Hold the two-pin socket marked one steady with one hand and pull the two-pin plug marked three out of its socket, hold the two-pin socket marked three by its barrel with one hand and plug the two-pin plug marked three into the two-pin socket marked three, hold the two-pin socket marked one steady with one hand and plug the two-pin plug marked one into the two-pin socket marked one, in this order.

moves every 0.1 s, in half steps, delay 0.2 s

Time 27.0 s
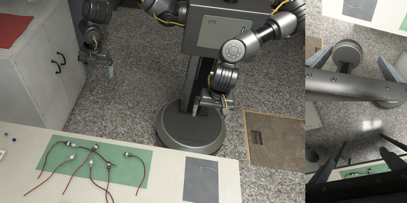C550 R449685443500600500599500484110e448598503 L564687391500600500401500516110e618595423

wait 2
R496500502
R492498503497500500500
R486498506496500499500
R481500509494498500500e494506524
R475500512493498499500e494506530
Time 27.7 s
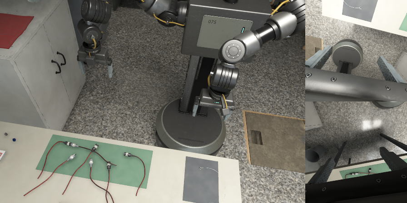C550 R448685443500600499599500484110e447598504 L564687391500600500401500516110e618595423

R471500514491498498500e492510536
R467502516490498499500e489516542
R463506517490496499500e486522545
R461510519489494498500e487526547
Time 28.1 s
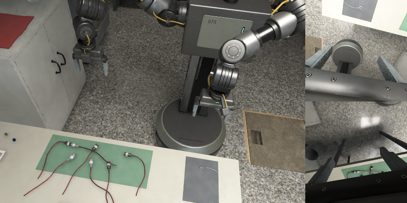C550 R442685446502600493599497486110e446600510 L564687391500600500401500516110e618595423

R461516519486494498500e487530550
R463520520486494498500
R464526519486492498500
R467532516484490499500
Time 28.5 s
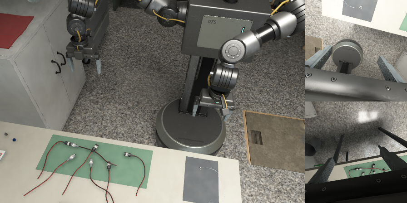C550 R434688449504599484599494490110e443605519 L564687391500600500401500516110e618595423

R469538510483486498500
R475544504483484498500e483562533
R483550498484482499500e483566525
R490552491484480499500e484568518
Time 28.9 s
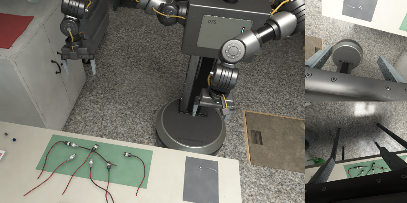C550 R428695452508596473600492499110e440615529 L564687391500600500401500516110e618595423

R495554482485478502500e485570511
R499556472483476504500e485574502
R507554463483474504500e487566491
R511550456485470505500e488558481
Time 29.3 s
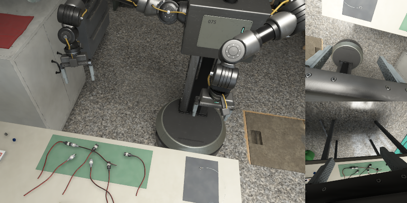C550 R425706450512592464599493515110e436629533 L564687391500600500401500516110e618595423

R515546448486468509500e487554472
R519540441485468511500e490550464
R523534437486468512500e490542458
R521528435487466515500
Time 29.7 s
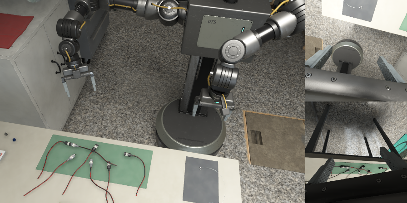C550 R428716440517589457593500537110e433642529 L564687391500600500401500516110e618595423

R521520433487466518500
R520512434488466519500e496526451
R518504433488466522500e496518448
R514498434488468522500e498506449
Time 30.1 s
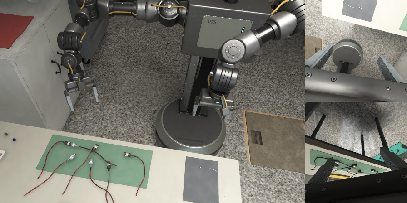C550 R432722426519586453580514558110e432651520 L564687391500600500401500516110e618595423

R510494439490470523500e499486450 Le500502500
R507486442491472524500e499478453
R503480443490472526500e504476457
R501478452491474524500e504480463
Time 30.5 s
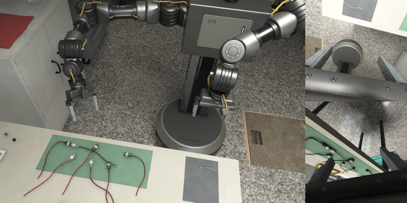C550 R435722413517585451562529572110e432652509 L564688391500600500401500516110e618595423

R498480460495478523500e503480467
R495478463495480523500e504480469
R493476466495484520500e504480474
R495478473496486516500e503478481
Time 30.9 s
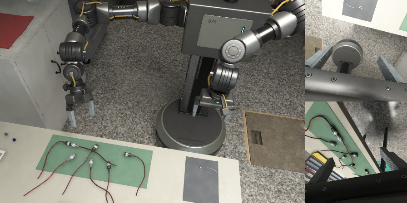C550 R435717403511585449542543580110e433648500 L564688391500600500401500516110e618595423

R495480479498488514500
R494484483498492511500
R495488487498494509500
R497492492497496506500
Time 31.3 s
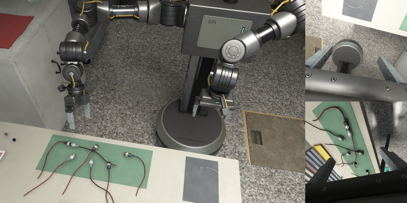C550 R434713398507585448528549583110e434643495 L564687391500600500401500516110e618595423

hold
hold
R500500500501500501460 L500500500501500501460
R493506496507500501460 L489502501502500507460
R484512488514502502460 L476504503505502515460
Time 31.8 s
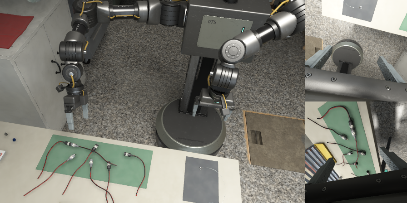C550 R433712396505584447524551583110e434643494 L564687391500600500401500516110e618595423

R471522479523502505460e523476421 L460508502508504527500
R463526472529502507460e535478396 L449510502512504535460
R459528468531504507460e550482377 L445510501512504538460
R460532469534504507460 L443508503510504539464
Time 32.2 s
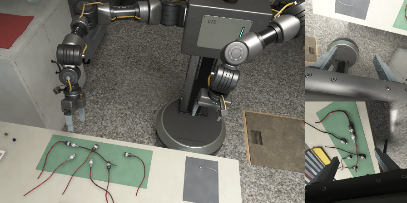C550 R429715394503589455524543587079e436641486 L559688392490599503402490517080e622598420

R461534475531504507470 L442508504512504541500
R468536479529504507500 L445506504512502538500
R480536487522504506500 L455504502510502531500e524540473
R493530493514502505500 L468502503508502524500e513524485
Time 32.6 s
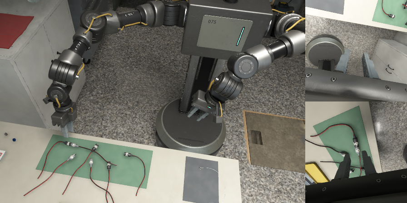C550 R421721388498597476525524594021e449639459 L547690392464592512409462518030e630606411

R496518502 L483500504503502514500
L493500505
R499500501
hold
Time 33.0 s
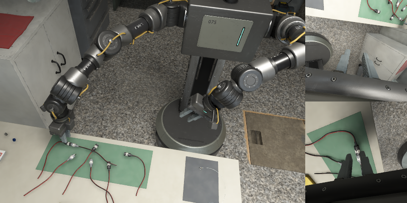C550 R418727386495599487526513596020e462647444 L540691392449584517417446517030e633612407

hold
hold
R501518499501500501500
R500536497
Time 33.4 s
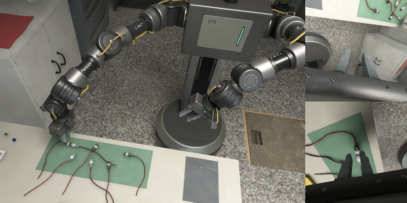C550 R418727386495599487526514596020e462647444 L540691393448584517418446517030e633613407

R501544496
R500538497
R500526500
R499512501500500500500
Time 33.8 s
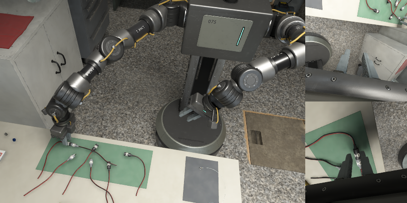C550 R418733386494599488526513596020e464652442 L540691393448584517418446517030e633613407

hold
hold
hold
R500500500500500500480
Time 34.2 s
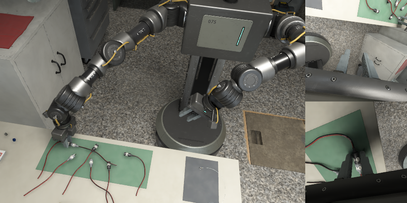C550 R418737386495599488525513596020e465655441 L540691393449584517418446517030e633613407

hold
hold
hold
hold
hold
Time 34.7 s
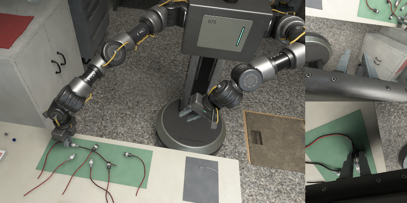C550 R418737386495599488526513596014e465656441 L540691393449584517418446517030e633613407

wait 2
R503480500501496499500 L492500500502500507500
R506460500503490500500 L480502501505500513500
R520434502504480498500 L468504503507502520500
R536418505507472498500 L459504506507502525500e504540484
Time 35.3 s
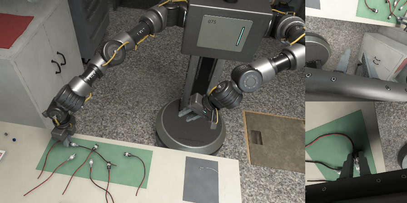C550 R418734385495599489524512596014e465655441 L539691393446582518419443517030e634613407

R551412509507468498500 L454502506508502529500e502542486
R567416510510466498500 L454502506508504529500e499548486
R580426511510466498500 L454504506508504529500e497552486
R591438510510466498500 L454504506508502529500e492554488
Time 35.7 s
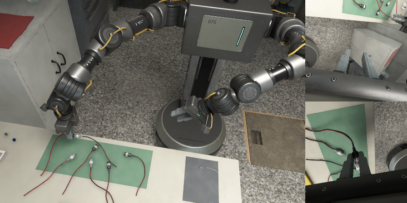C550 R426718386498600492504508600014e462640444 L530692393433570523431429514030e634621404

R600450512510464498500 L453504504510502531500e492558490
R604460514511464497500 L455504505510502531500e488562492
R605468512510464495500 L455502505508502529500e483560495
R609474511510464495500 L455502505508502529500e476558500
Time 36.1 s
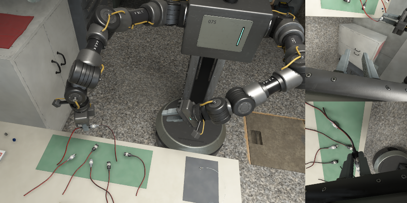C550 R445706389499600498479501598014e461626448 L520693395420553529447416511030e632632401

R611478512510464498500 L455502505508504529500e470564503
R612480513510466498500 L455504505510504531500e469576507
R611480512510466498500e539466481 L456502503510502531500e466576510
R608480509508466497500e549458479 L459502503508502529500e463574517
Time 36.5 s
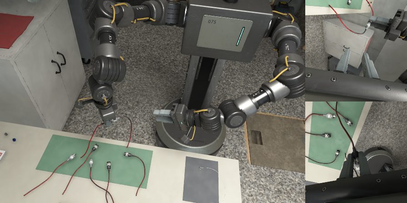C550 R467700391500600505455496589014e464619448 L511693395412534534466406507030e628644401

R591484510508470497500e544464481 L466500504507502525500e464562519
R566488508507480498500e532480486 L475502504505500518500
R534494504504490498500e517492491 L486500501
Re506498497
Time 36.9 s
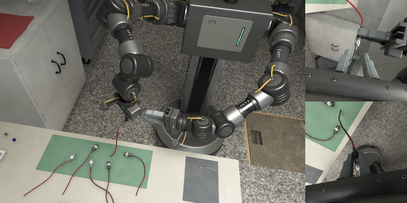C550 R487697393499599510436492577014e472611445 L503694396408515537484401502030e620659404

hold
R501500501
hold
hold
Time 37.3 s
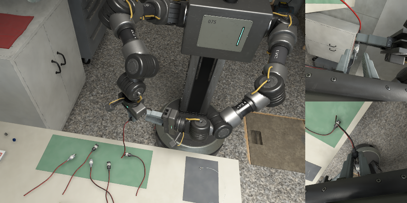C550 R489696394500599512434491575014e475610444 L502694396408513536487401501030e618662405

hold
hold
hold
hold
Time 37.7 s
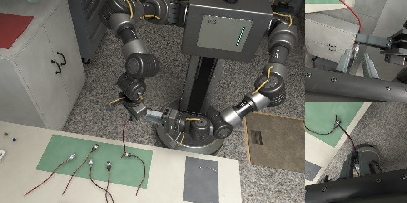C550 R490696394500599512434491575014e475610444 L502694396408513536487401501030e619662405

hold
hold
hold
hold
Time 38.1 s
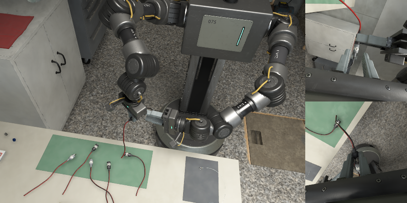C550 R490696394500599512434491575014e475610444 L502694396408513536487401501030e619662405

hold
hold
hold
hold
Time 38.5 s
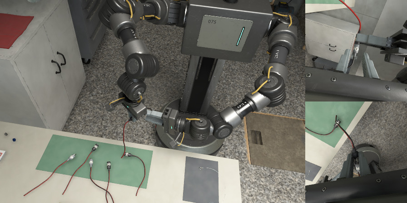C550 R490696394500599512434491575014e475610444 L502694396408513536487401501030e619662405

hold
hold
hold
hold
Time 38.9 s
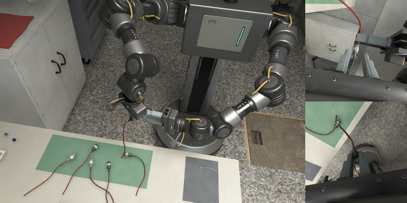C550 R490696394500599512434491575014e475610444 L502694396408513536487401501030e619662405

hold
hold
hold
L486502506501502501500
L474506511501504501500
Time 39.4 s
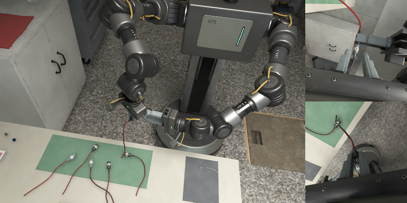C550 R490696394500599512434491575014e475610444 L502694396408513536487401501030e619662405

L467506516
L470506516
L479502511
L490502505
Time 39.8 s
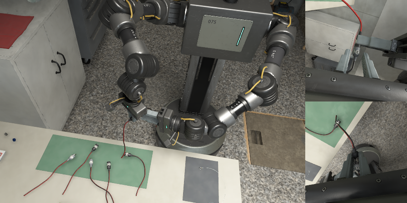C550 R490696394500599512434491575014e475610444 L496695398408512538487401500030e614665408

hold
hold
hold
L500498500500500500470
hold
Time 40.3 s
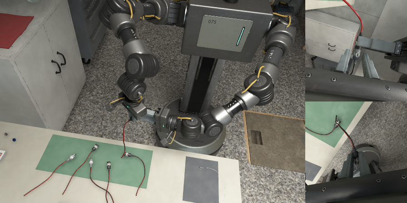C550 R490696394500599512434491575014e475610444 L494695399408512538487401500030e611666410

hold
hold
hold
hold
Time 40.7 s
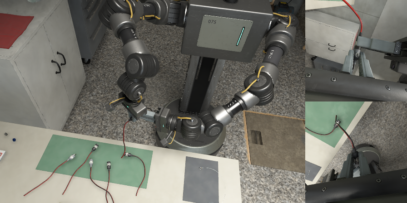C550 R490696394500599512434491575014e475610444 L494695399408512538487401500014e611666410

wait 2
L504500504
L509498508
L515498513
L519496518
L524492522
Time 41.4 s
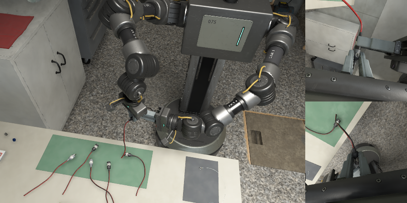C550 R490696394500599512434491575014e475610444 L495695400408512537487401500013e612665409

L524486519
L518488513
L510494509
hold
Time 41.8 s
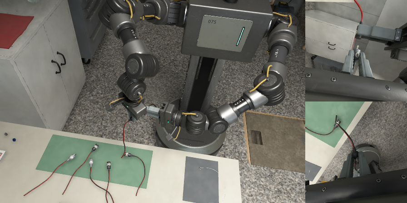C550 R490696394500599512434491575014e475610444 L499693403408512538487401500013e617661406

L501500501
hold
hold
hold
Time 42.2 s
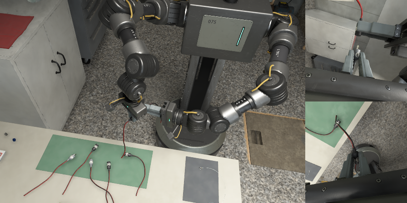C550 R490696394500599512434491575014e475610444 L500693404408512538487401500013e619659405

R502500477499498499500
R503500449497498500500
R506504419494496500500
R511510402493496502500
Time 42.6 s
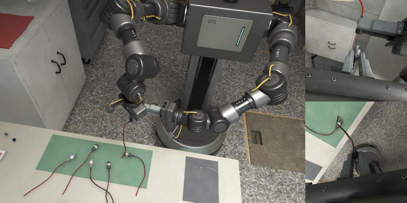C550 R490696391500599511434492574014e476610443 L500693404408512538487401500013e619659405

R510532403493496502500
R507558415492496500500
R504582433492496500500
R500598449492496500500
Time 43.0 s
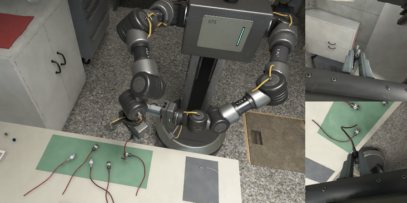C550 R492701372500600507432494573014e491617431 L500693404408512538487401500013e619659405

R501606463492496500500
R502606472492496500500e511594483
R501596482
R501582490497498500500
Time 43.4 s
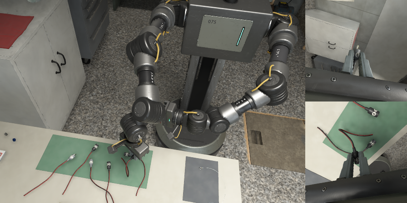C550 R492721362500600502430498571014e499634423 L500693404408512538487401500013e619659405

R500554494497498500500
R500532500497500500516
R499514501
R500506500
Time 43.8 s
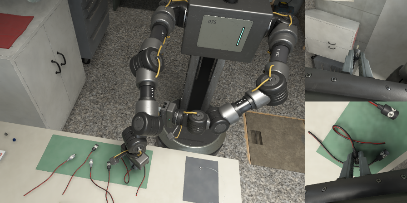C550 R492735360500600500429500570014e502648421 L500693404408512538487401500013e619659405

hold
hold
hold
hold
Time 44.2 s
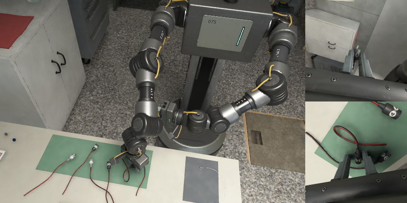C550 R492737360500600500429500570030e502650421 L500693404408512538487401500013e619659405

hold
R499482501500496500500
R494464503501492499500
R472458515501488499500
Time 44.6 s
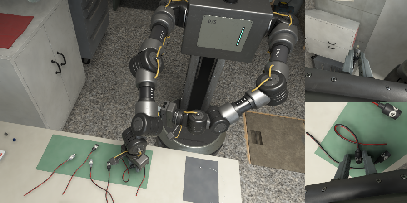C550 R492736360500600500429500570030e502650421 L500693404408512538487401500013e619659405

R447464528501486499500e450474519
R420478540501486499500e432482527
R404490545503486497500e431486531
R399498549504486498500e432492530
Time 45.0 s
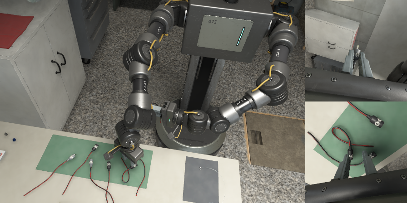C550 R485729364500600500423500564030e495643423 L500693404408512538487401500013e619659405

R400498550503486500500e438500533
R399494549501486499500e443498532
R400496550501486499500
R417498541501488499500
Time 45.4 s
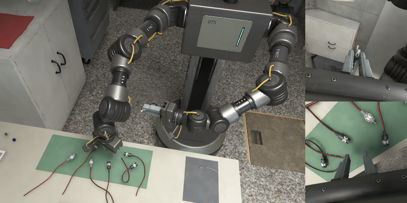C550 R464728373501600502417500556030e481642430 L500692404408512538487401500013e619659405

R442498528503492500500e485510508
R469498513501496501500e496510502
R490500505e499504501
Re500502500
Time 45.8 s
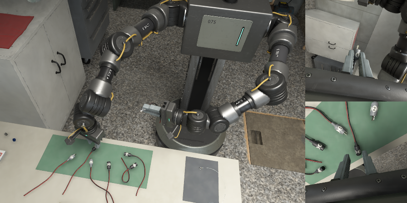C550 R448728381502600503413500549030e474642435 L500693404408512538487401500013e619659405

hold
hold
hold
R503518500
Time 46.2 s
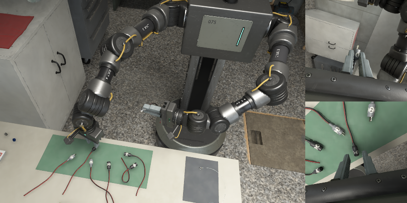C550 R448728381502600503413500549030e473643435 L500693404408512538487401500013e619660405

R504536501
R503544500
R500538500
R500526500
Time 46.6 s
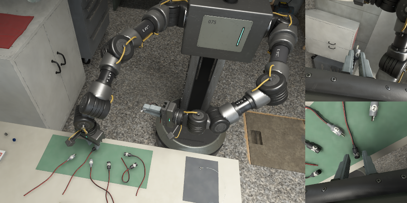C550 R448732381502600503413500549030e473645434 L500693404408512538487401500013e619659405

R500512500499500499500
hold
hold
hold
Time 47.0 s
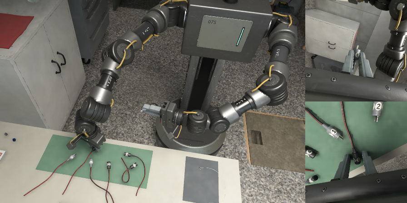C550 R448737381502600503413500549030e474650434 L500693404408512538487401500013e619659405

R500500500500500500470
hold
hold
hold
hold
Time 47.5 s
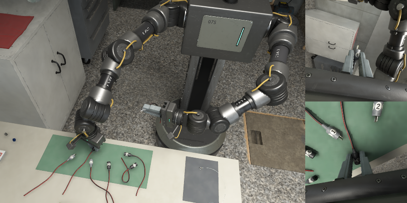C550 R448737381502600503413501549014e474650434 L500693404408512538487401500013e619660405

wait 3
R503480500497502497500 L511494494506500503500
R507458498493504493500 L524486489515502508500
R518430495487508488500 L539476481522504515500
R535410491482512484500 L550470475528504517500
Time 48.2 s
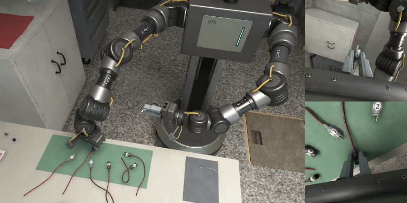C550 R448735381504600502413502550014e473649435 L502692403408510538488401498013e620660405

R549400488476514481500 L555468472532504518500e535546497
R560400487475516480500 L555468472533506520500
R567404486475516477500 L555470472533506520500
R571410484476516478500 L554468471533506520500
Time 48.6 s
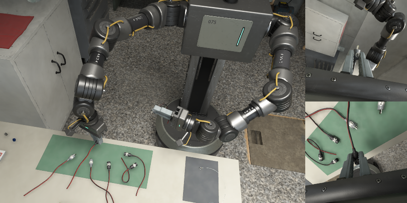C550 R456717379514598487419519556014e461637446 L512686398409491541499403478013e627668403

R578414482476516478500 L557468468533504520500
R585418481475514477500 L557470468533504520500
R591424480475514477500 L555468469532504521500
R594430480475516477500 L555468469532506521500
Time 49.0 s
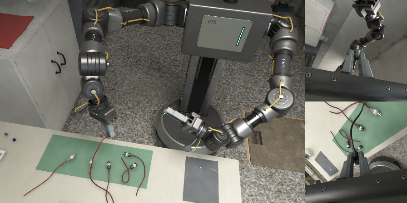C550 R471698376525591468430540559014e451632458 L523680392413469540511411455013e634679404

R597436480475516477500e485504522 L557468468533506520500
R600440480476514478500 L557470468532504518500
R602446480475514480500 L557470468532504518500
R608454479475516480500 L558470466533506520500
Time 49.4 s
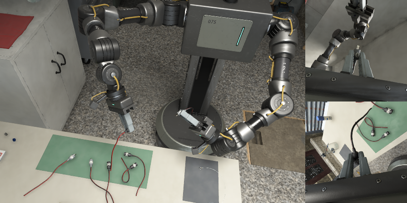C550 R491684372534579449445561557014e447633465 L535673385421449533520426435013e638689408

R607460478474516479500 L556470465533506520500
R608462479475514477500e513510477 L556470465533504520500
R608460479475514477500 L556470465533504520500
R610460481475514480500 L556472465533504520500
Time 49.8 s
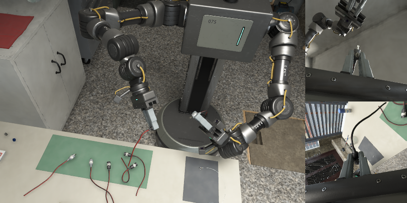C550 R513674367538563432461577550014e447635463 L546667378429433522526447420013e642697411

R607460481475516480500 L558472466531504520500
R607460481475516480500 L559474465531504520500
R605460482475516480500 L556474465533504520500
R601462484475514480500e559510438 L554474465532504518500
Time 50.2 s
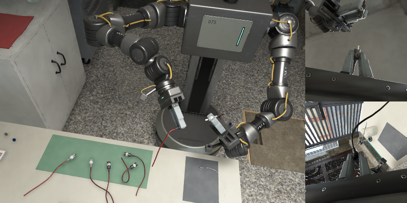C550 R535666363538544419479590539014e454637454 L558661371440420507529470409013e647704415

R583468486479512484500 L545478471526504516500
R559478489484510488500 L534486480519502512500
R531488496 L517494491
L504496496504500501500
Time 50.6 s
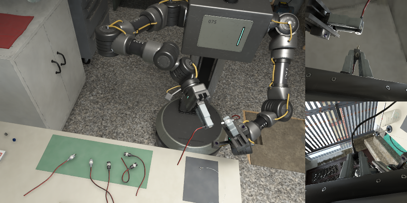C550 R554659360534526410494596526014e466638441 L569656364450414491529493404013e650709418

hold
R500500500
hold
hold
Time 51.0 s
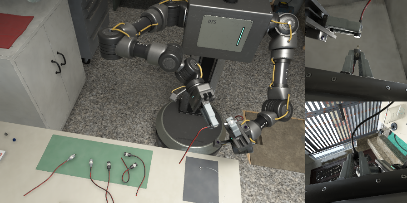C550 R557658360533524409496597524014e469639438 L570656363452413488529497404013e651710419

hold
hold
hold
hold
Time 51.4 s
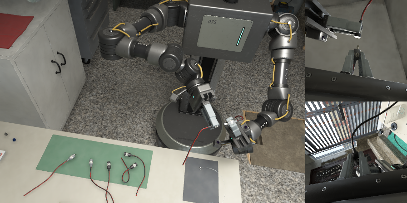C550 R557658360533524409496597524014e469639438 L570656363451413488529497404013e651710419

hold
hold
hold
hold
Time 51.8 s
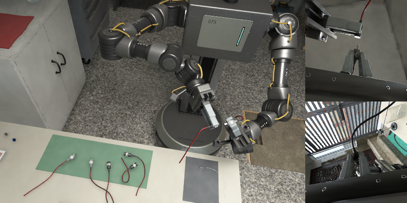C550 R557658360533524409496597524014e469639438 L570656363451413488529497404013e651710419

hold
hold
hold
hold
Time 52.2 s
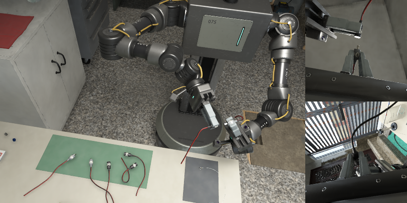C550 R557658360533524409496597524014e469639438 L570656363451413488529497404013e651710419

hold
hold
L499500501
L492502506497500503500
L485504508496500504500
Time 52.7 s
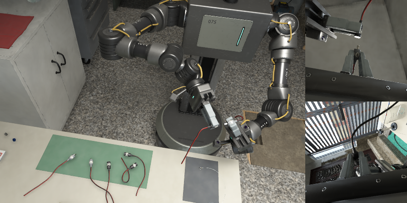C550 R557658360533524409496597524014e469639438 L570656363451413488529497404013e651710419

L482502505
L484500499
L486500495
L486500495
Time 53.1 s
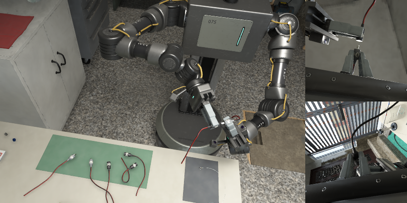C550 R557658360533524409496597524014e469639438 L568656365453412490529496404013e647710420

L483500495
R501498501 L481500494
R509498502 L480500495
R514498505 L481500497
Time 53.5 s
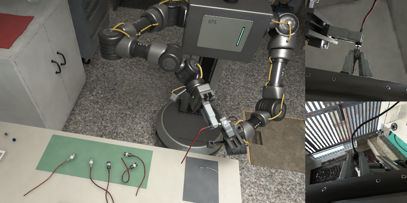C550 R556658360533524409496597524014e469639438 L565656363453412490529496404013e643709420

L486500498
hold
R512498505 L496500502
R507500504 L500500503
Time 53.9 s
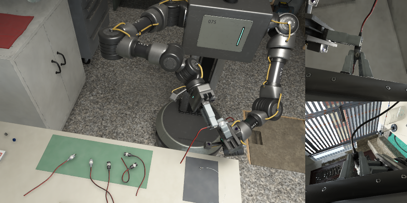C550 R556658359531524408496597524014e470639438 L563656363454412490529496404013e640709420

R506500503 L504500504
R501498501 L506500503
hold
hold
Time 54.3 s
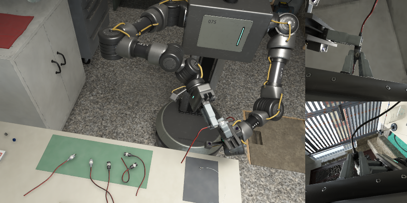C550 R557658360533524409496597524014e469639438 L563656363453412489529496404013e642709420

hold
L501500501500500500517
hold
R500500500 L500500500
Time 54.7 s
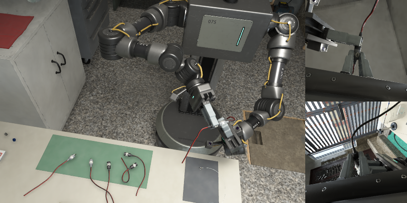C550 R557658360534524409496597524014e469639438 L563656363453412490529496404013e642709420

R500500500 L500502500
R499496501 L504504501
R494492503501498501500 L509508502
R484482515510494507500 L514510505
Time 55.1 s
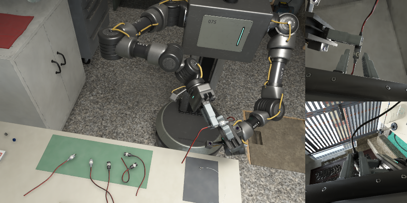C550 R557658360533524409496597524014e469639438 L564657363453412490529496404030e642709420

R470478533516492512500 L517512505
R460488553523490516500 L517506505
R456508563528488520500e472440542 L516500506
R455534540532486521500e477462534 L514498505
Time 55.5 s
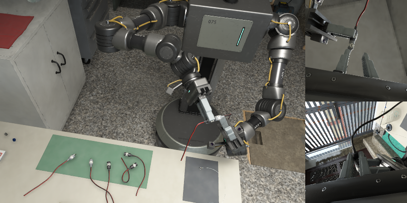C550 R553655364536532412489595530014e466633441 L566659364453412490529496404030e645711421

R455558508534484523500e487488518 L514498505
R454576479534484523500 L511498502
R453580468531486523500 L508498500
R455582467529486521500
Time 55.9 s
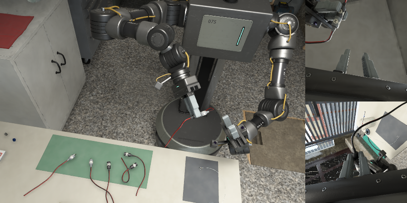C550 R543663370537556426471583548014e462626448 L569658365453412490529496404030e648711421

R453580468529486521500
R452580470531486523500
R453580468531486523500
R458582472529486521500
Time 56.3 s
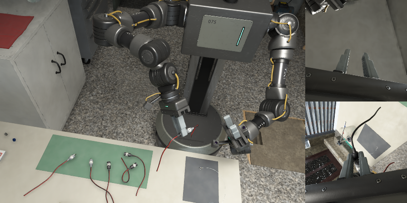C550 R533680363534576444454565560014e464629444 L570658365453412490529496404030e650711421

R464584478529486521500
R470588486529486521500e573504450
R476594491531486523500
R480594492528486523500
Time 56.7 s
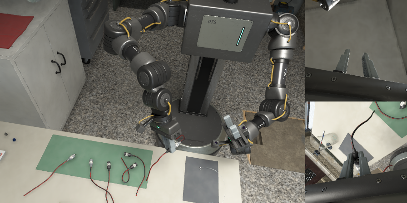C550 R525697358526590466438543566014e474631436 L570658365453412490529496404030e649711421

R481596497529486524500
R483590498528488523500
R484586499528488520500
R490580499521490516500
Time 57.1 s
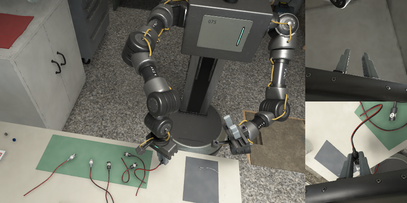C550 R520717356514598489427518566014e494635425 L570658365453412490529496404030e649711421

R494570497513492512500
R496558499508494510500
R499538499502498504516
R499520499
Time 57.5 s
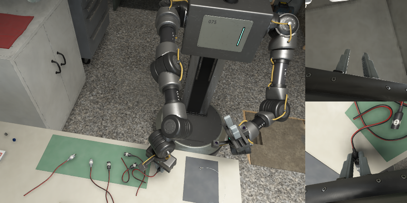C550 R518733356504600503421501562014e520651418 L570658365453412490529496404030e649711421

R497510500500500500500
hold
hold
hold
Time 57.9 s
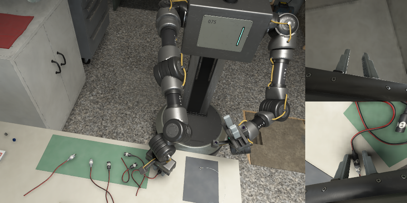C550 R518737356503600504421500561030e524656418 L570658365453412490529496404030e649711421

hold
hold
R500496500
R500482500497504503500
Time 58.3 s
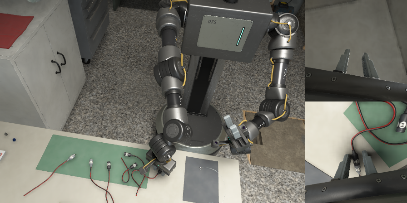C550 R518737356503600504421500561030e524656418 L570658365453412490529496404030e649711421

R493468502495508506500
R473464508492514509500e436448504
R455464516488516513500
R434468521485520516500 L499500501
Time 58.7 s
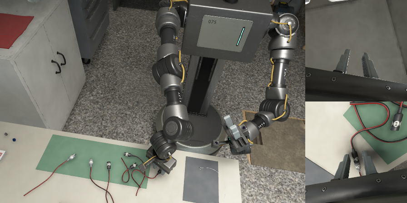C550 R517733356500600501424499564030e522653418 L570658365453412490529496404030e649711421

R418478528481524518500
R416488529481524518500
R432492524485518513500
R455494516492512509500
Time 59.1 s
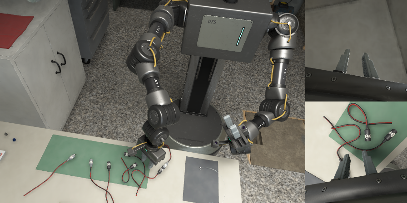C550 R503728361487599490435499576030e498643423 L570658365453412490529496404030e650711421

R480498507
hold
hold
hold
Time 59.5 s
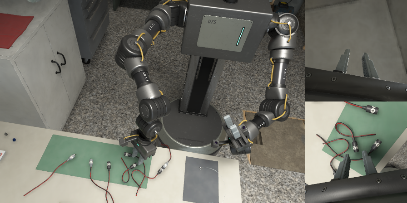C550 R495727364481597486440500580030e487641427 L570658365453412490529496404030e650711421

R499520501500502500491
R497538500
R499544499
R500538497
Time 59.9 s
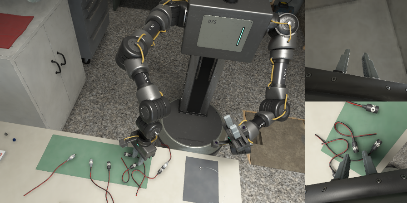C550 R495729364481597486441500581029e487642427 L570658365453412490529496404030e650711421

R500524500
R501514501
hold
hold
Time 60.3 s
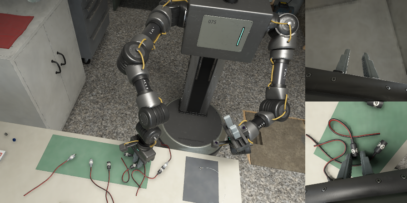C550 R494736363481597486441500581021e488647426 L570658365453412490529496404030e650711421

hold
R500498500500500500479
hold
hold
R500500500
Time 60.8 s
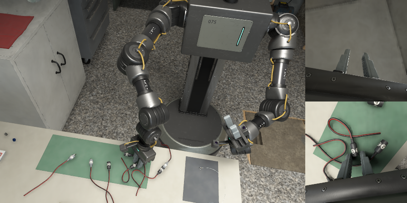C550 R495737363481597486441500581017e488647426 L570658365453412490529496404030e650711421

hold
hold
R500482500499496499500 L489502503504506498500
R500464500497492494500 L476506508508512497500
R501446501495484487500e461456522 L462512514514520494500
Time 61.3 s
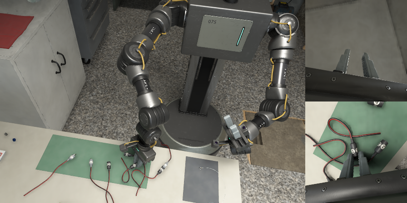C550 R495736363481597486441500581013e488647426 L570658365453412490529496404030e650711421

R504440504494478483500e453454528 L451516521518526492500
R506438505493472480500e446460535 L449516521519528491500
R507442507492470479500e442472539 L447516519521528489500
R506446508490470478500 L446518518522530490500
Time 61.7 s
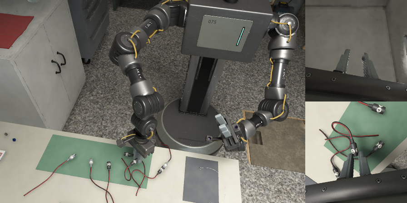C550 R495725364492598481432509572013e481640430 L562661368448416488513506401030e648712421

R506446508490470478500 L447516519522530490500
R506446511492470479500 L447518519522528490500
R506446514492470479500 L449516521521528489500
R506446514490470478500 L449518521519528491500
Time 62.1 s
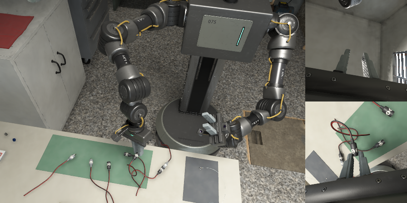C550 R496714365512596475420524555014e470635438 L551665372439422487494521402030e646712422

R505446515490470478500 L449518521519528491500
R505446518490470478500 L446518521522530490500
R505448521492470479500 L446516521522530490500
R505450527492470479500 L449516521522528490500
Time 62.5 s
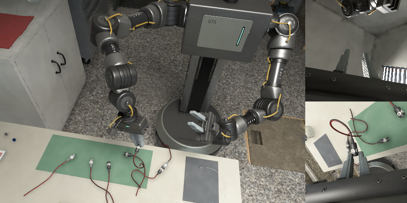C550 R498703368532591473415540535014e461632446 L540668376432427489476536410030e642712422

R504450528492468479500 L449518521521528489500
R503452532493468478500 L450518522521528489500
R503456535493470478500 L449518521519528491500
R502462542490470478500 L449516521521528492500
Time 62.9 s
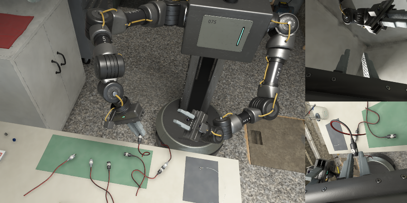C550 R498692374550583477417554513014e456630453 L529672380426434493461551423030e637711422

R502468548490470478500 L449516521522528490500
R501472552492470479500 L449516524521528489500
R501474552492470479500 L449516524521528489500
R501474552492470479500 L450516522521528492500
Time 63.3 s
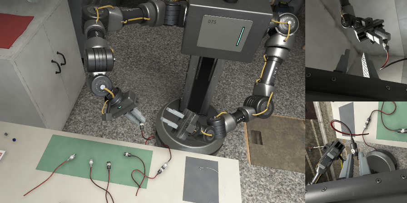C550 R499685383567573485426566492014e451630459 L518675385421439499451565442030e630709423

R501476552493470478500 L451516521521528492500
R498480544495476482500 L460512517517524491500
R499484531495482487500 L472510513511516494500
R501490517497490494500 L486506506506508497500
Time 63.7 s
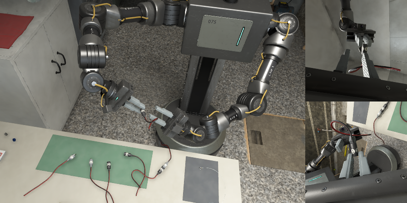C550 R499679394579561496440576474014e448630463 L507679389418443507445575463030e621705423

hold
hold
hold
hold
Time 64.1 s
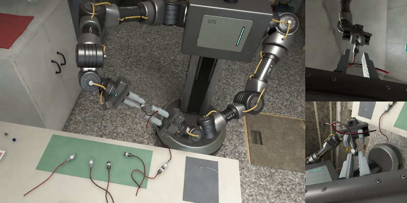C550 R498678397581558500445577469014e447630465 L505680390417445509445577469030e617703424

L489490503
L476482505501500501500
L469478504
L472480504
L480486504
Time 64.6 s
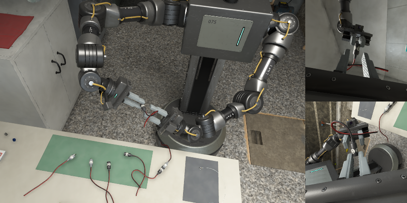C550 R499678397581558500445577469014e447630465 L502678391417445509445577469030e615702424

L490492502
hold
hold
L500500500500500500470
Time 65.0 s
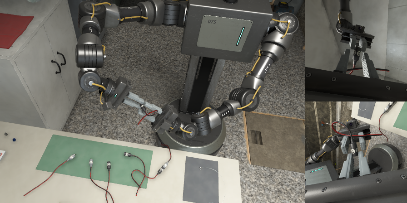C550 R498678397581558500445577469014e447630465 L498675391417444509445577469030e611699425

hold
hold
hold
hold
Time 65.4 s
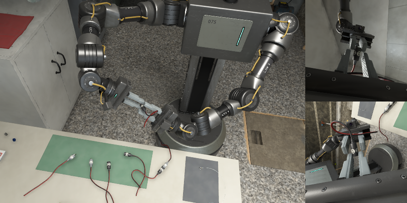C550 R498678397581558500445577469014e447630465 L498675391417444509445577469021e610699425

R500500500500500500500
hold
hold
R501500501500500500516
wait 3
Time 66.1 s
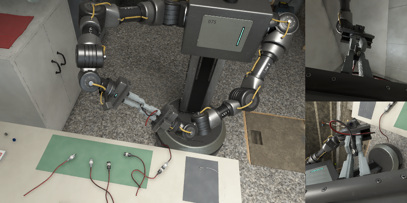C550 R498678397582558500445577469014e447630465 L498675391417444509445577469014e610699425

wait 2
R499498499
R496496499500500503500
R483492498499502507500
R460486496499504513500
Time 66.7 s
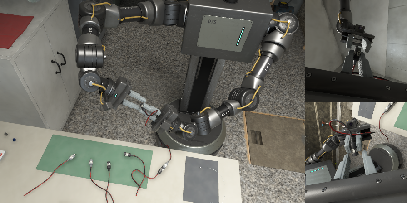C550 R498678397582558500445578469030e447630465 L498675391417444509445577469014e610699425

R441500484497506521500
R432530468497508530500
R430560455497510536500
R428574448496512537500
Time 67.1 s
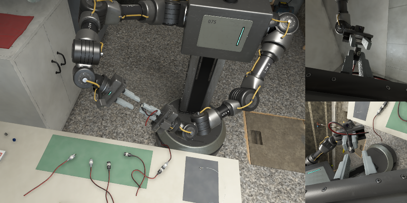C550 R491676395576565497438572469030e449624464 L498675391417444509445577469014e610699425

R427580447496512537500
R424582447495512538500
R427580447495512538500
R425580445496512540500
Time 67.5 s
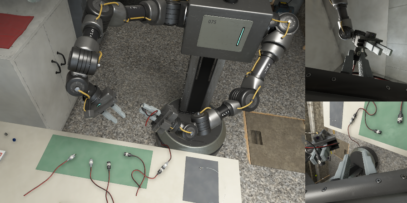C550 R476690385558581490420554473030e456623455 L498675391417444509445577469014e611699425

R425578445496512540500e539546446
R425578445495512538500e543554447
R428582451496512537500e542558451
R434580456496512537500e538558459
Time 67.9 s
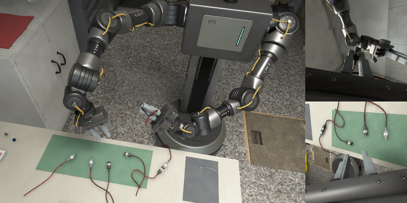C550 R461706374533593484407530479030e463630445 L498675391417444509445577469014e610699425

R452572467496510531500e530556470
R472558480495506523500e513546485
R488538492498504514500e505528494
hold
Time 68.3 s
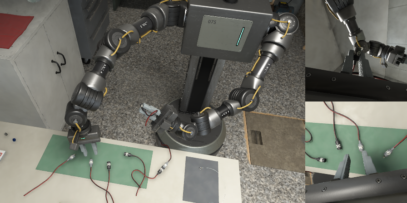C550 R448722365509598480401506486030e471642436 L498675391417444509445577469014e611699425

R500504500
hold
hold
R501520496
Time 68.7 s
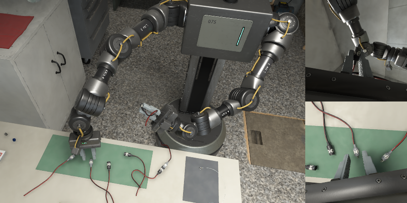C550 R446727364503598479401500488030e472645436 L498675391417444509445577469014e610699425

R503538494499498499500
R503546494
R501536496
R501524499
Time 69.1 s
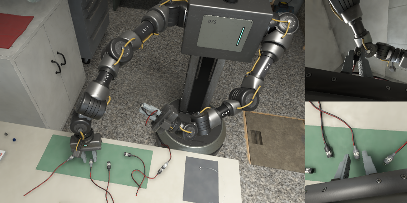C550 R447732364503598479401500487030e473649435 L498675391417444509445577469014e610699425

R501512501
R500504500
R500502500
hold
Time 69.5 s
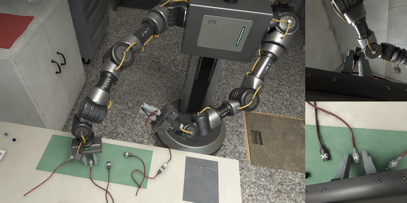C550 R447737363503598479401500487030e474653434 L498675391417444509445577469014e610699425

R500500500500500500470
hold
hold
hold
hold
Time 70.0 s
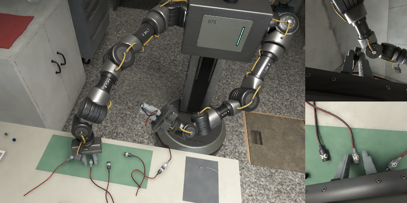C550 R447737363503598479401500487029e474653434 L498675391417444509445577469014e610699425

hold
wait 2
R501480501500504500500 L507494501494496503500
R504460501499510499500 L513488501490492508500
R510434504497520494500 L521482500484488512500
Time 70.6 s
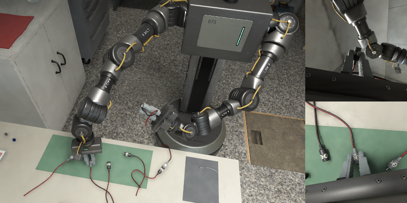C550 R447737363503598479401500487014e474653434 L498675391417444509445577469014e610699425

R519420506495528493500 L527478500477484517500
R524412509494532492500 L530476500474482520500
R530412511495534490500 L530476500474480520500
R536412514495536490500 L530476500475480518500
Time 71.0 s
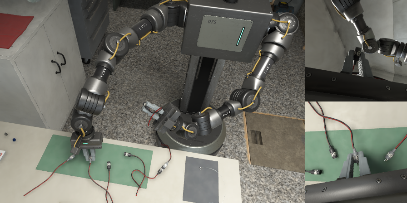C550 R448725364503597476400503500014e468644438 L501672391421439509442569456014e612700425

R542416514495536490500 L530476500475482518500
R543418515494536489500 L530474500474482520500
R543420515494536489500 L528474502474482520500
R546422518495536490500e487454532 L528476502475482521500
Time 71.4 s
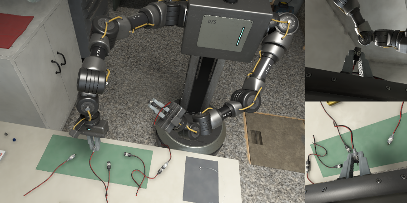C550 R456707366502596471404510525014e460633447 L508667391428431510442551437014e613701425

R553426519495536490500e497444524 L528476502475482521500
R559430521495536490500e500444524 L530476503475482518500
R561432523495536490500e505444521 L531476501475482518500
R560436523495536490500e511442521 L531478501475482518500
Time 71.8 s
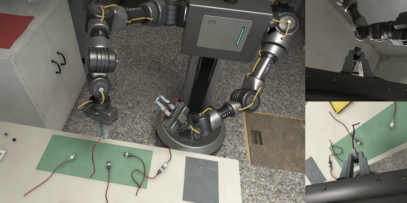C550 R465691370501594466414518549014e457624454 L513662391437424515446530422014e612701425

R563438523495536490500e516440518 L528478502474482520500
R568444527495536490500e521440516 L528476502474480520500
R572448528495536490500e525446512 L530476503474482520500
R575452531495536490500e530444509 L530478503475482518500
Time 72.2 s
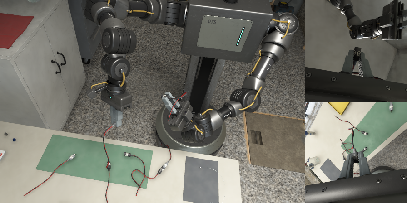C550 R478677375498593463431526568014e459612458 L519657392444420521455508411014e612699424

R576454529495536490500e534444507 L528478502475482518500
R576454529494536489500e543438507 L527478503475482518500
R574456529495536490500e545444504 L529478504474482520500
R574454529495536490500e553442505 L529478504474482520500
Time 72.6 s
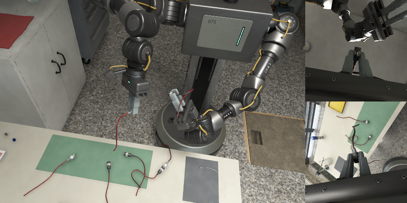C550 R493667381494591460453533582014e465600460 L525653392452418529468486406014e611697423

R575454531495536490500e558442507 L530478503475482518500
R575454531495538490500e561444507 L528478502475482518500
R574456529495536490500e567442512 L528480502475482518500
R559464524495528493500e559452513 L521484503480486517500
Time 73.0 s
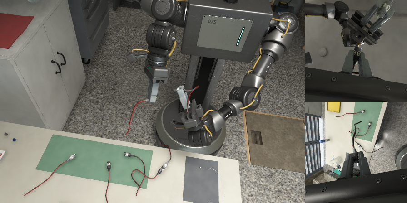C550 R508658387489590458478539589014e475588461 L531648393458418539483465408014e609694422

R543474518497520494500e541470508 L516488504486490512500
R522486509498512496500 L507492501492494506500
R506496503
hold
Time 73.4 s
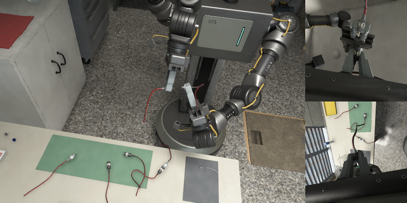C550 R521650392485589458499543590014e487578464 L536645393463420546498451413014e608691421

hold
hold
hold
hold
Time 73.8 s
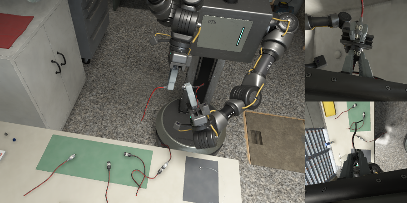C550 R522650393485590458501543590014e488578464 L536645393463420547499449414014e608690420

hold
hold
hold
hold
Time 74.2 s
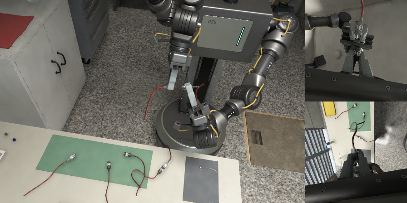C550 R522650393485590458501543590014e488578464 L536645393463420547499449414014e608690420

hold
hold
hold
hold
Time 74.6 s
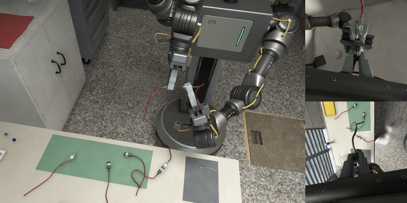C550 R522650393485590458501543590014e488578464 L536645393463420547499449414014e608690420

R508496494
R515492489497500500500
R517494491
R515496498
R516498501
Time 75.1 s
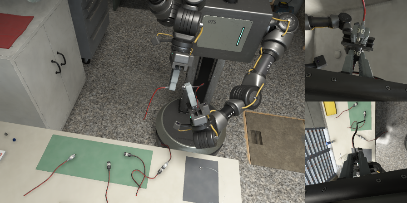C550 R523649391485589457501543590014e489578463 L536645393463420547499449414014e608690420

R516498501
R518500501
R521500500 L500500500
R523498499 L494500500
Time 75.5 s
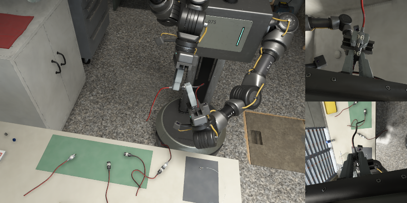C550 R526648391485589457501544590014e492577462 L536645393463420547499449414014e608690420

R521498500 L489500501
R520498502500498497500
L490498502
R510498501 L493498502
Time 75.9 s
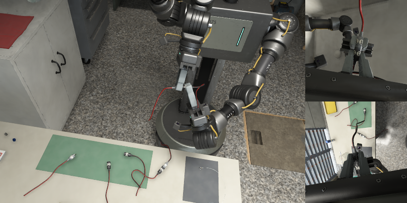C550 R528648391483589457502544590014e494577461 L536645393464420548499449414014e608690421

R506498500 L499498501
R500498500
R497500500 L499498501
R494500500
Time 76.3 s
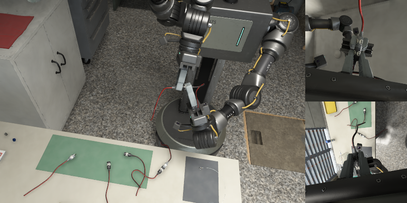C550 R529648391484589457502544590014e494577461 L536645393463420547499449414014e608690420

R497500500 L501500501
hold
hold
hold
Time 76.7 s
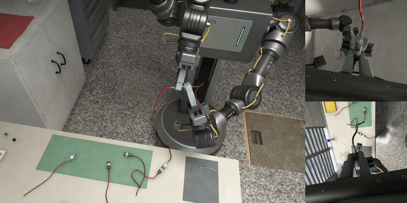C550 R528648391485589457502544590014e493577461 L536645393462420547499450414014e608690420

hold
hold
hold
hold
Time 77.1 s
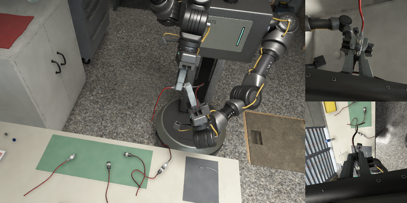C550 R528648391485589457501544590014e493577461 L536645393462420547499450414014e608690420

hold
hold
hold
hold
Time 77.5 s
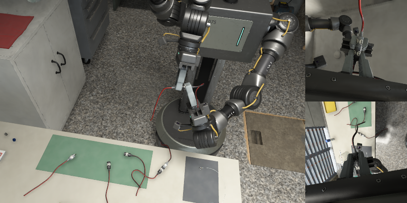C550 R528648391485589457501544590014e493577461 L536645393462420547499450414014e608690420

L503500500500500500516
R500500500
L504502498
R503500500 L507510495
L515528484
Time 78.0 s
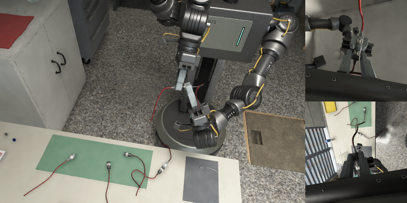C550 R528648391485589457502544590014e493577461 L536645393462420547499450414029e609690420

L523548472e500504503
R496500499 L530556470e511506497
R487502496501496501500 L533552476e522512493
R461512489503488503500 L535534494e538528494
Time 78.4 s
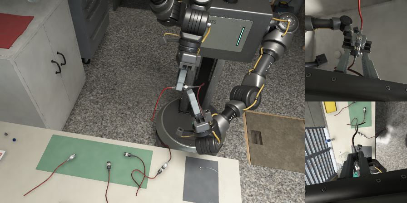C550 R528648391485589457502544590014e493577461 L540652389462420547499450414030e609691421

R434520480506480505500 L535516513e554544498
R411526473507474507500 L532504527
R400532471507470507500e441532508 L532502530
R398534469508468510500 L534500531
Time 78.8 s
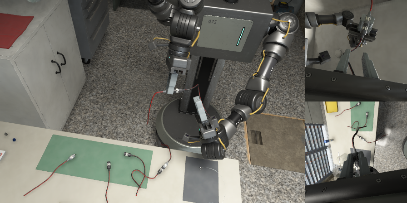C550 R519651388487590459491541591014e488580461 L547658389462420547499450414030e616696420

R398532469508468510500 L535500530
R398532469508470510500e447548495 L531500525
R398536469508470510500e453550492 L522500517
R402546470508468510500e457554488 L510500509
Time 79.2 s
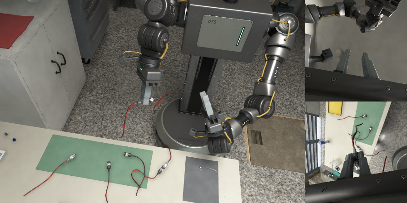C550 R498658382491592462468534589014e476587462 L554658395462420547499450414030e629704419

R408556473508468510500e462556485
R411562473508468510500e467560480
R412566474508468510500e475560477
R415568474508470510500e480564474
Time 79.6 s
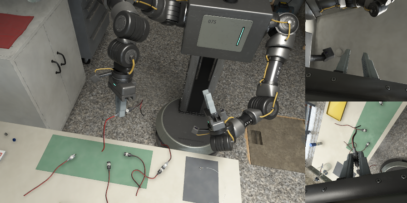C550 R477668375493594465447526581014e467598460 L555658397462420547499450414030e634706419

R418572477508470510500e487562469
R424578477508468510500e493564466
R433584479508468510500e498568463
R445592483508468510500e503570464
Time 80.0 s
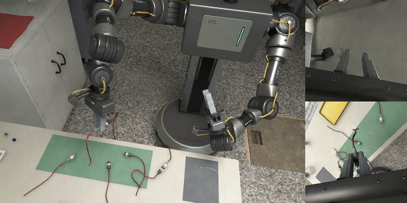C550 R460683370495595470429518568014e463611454 L555658397462420547499450414030e633706419

R458598486508468510500e507574463
R468604490508468510500
R478610494508470510500
R484610496508470510500
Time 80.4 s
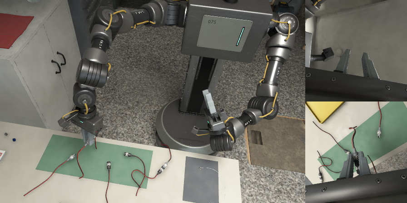C550 R449703367495597474414509551014e464625446 L555658397462420547499450414030e633706419

R490610499506470508500e519576474
R493596499505476507500e517570478 Le499502501
R496582499504486504500
R500556500501494501500
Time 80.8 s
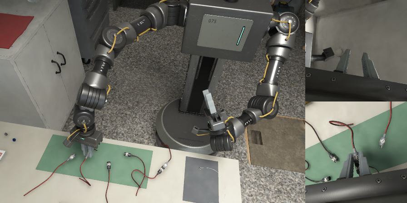C550 R445726366495598479405502531014e467640440 L556658397462420547499450414030e633705419

R501528499500498500516
R501514501
hold
R500500500
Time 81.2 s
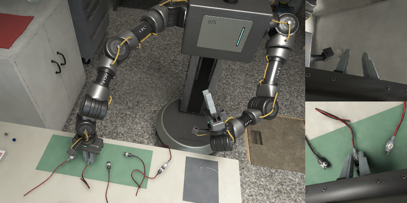C550 R445736366494598480404500527014e470649437 L556658397462420547499450414030e633706419

hold
hold
hold
hold
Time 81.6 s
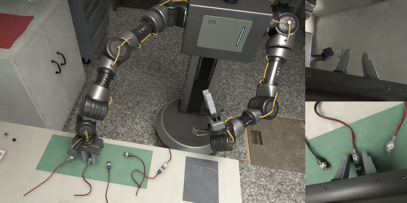C550 R445737366494598480404500527030e470650437 L556658397462420547499450414030e633706419

hold
hold
R501480501
R503458503
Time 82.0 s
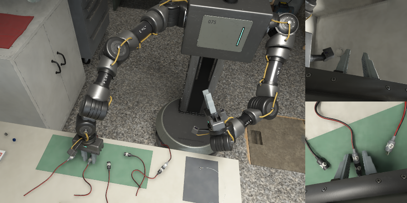C550 R445737366494598480404500527030e470650437 L556658397462420547499450414030e633706419

R508428512
R515412525
R517416529
R515436525
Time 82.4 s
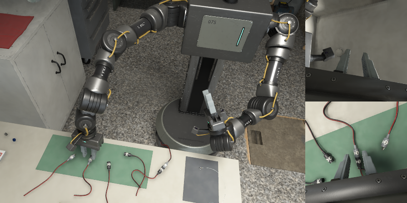C550 R446726368494598480404500527030e467644439 L555658397462420547499450414030e633706419

R509466514
R504488504
hold
hold
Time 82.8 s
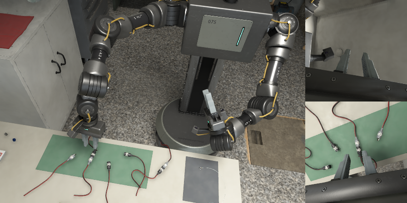C550 R449715372494598479404500527030e462634446 L556658397462420547499449414030e633706419

hold
hold
hold
hold
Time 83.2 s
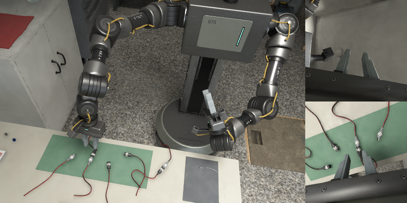C550 R448715372494598480404500527030e462634446 L555658397462420547499450414030e633706419

hold
hold
hold
hold
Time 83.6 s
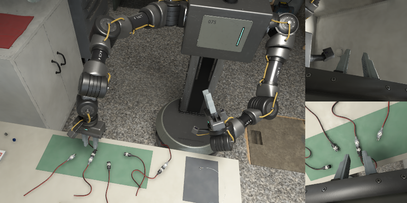C550 R448715372494598480404500527030e462634446 L555658397462420547499450414030e633706419

hold
hold
hold
hold
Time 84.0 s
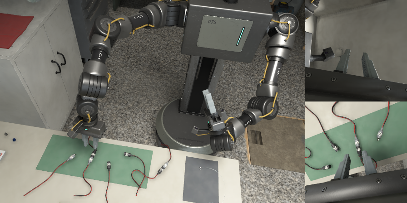C550 R448715372494598480404500527030e462634446 L555658397462420547499450414030e633706419

hold
hold
hold
hold
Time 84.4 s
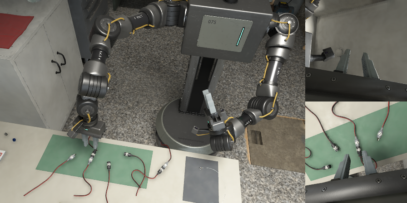C550 R449715372494598480404500527030e462634446 L555658397462420547499450414030e633706419

done
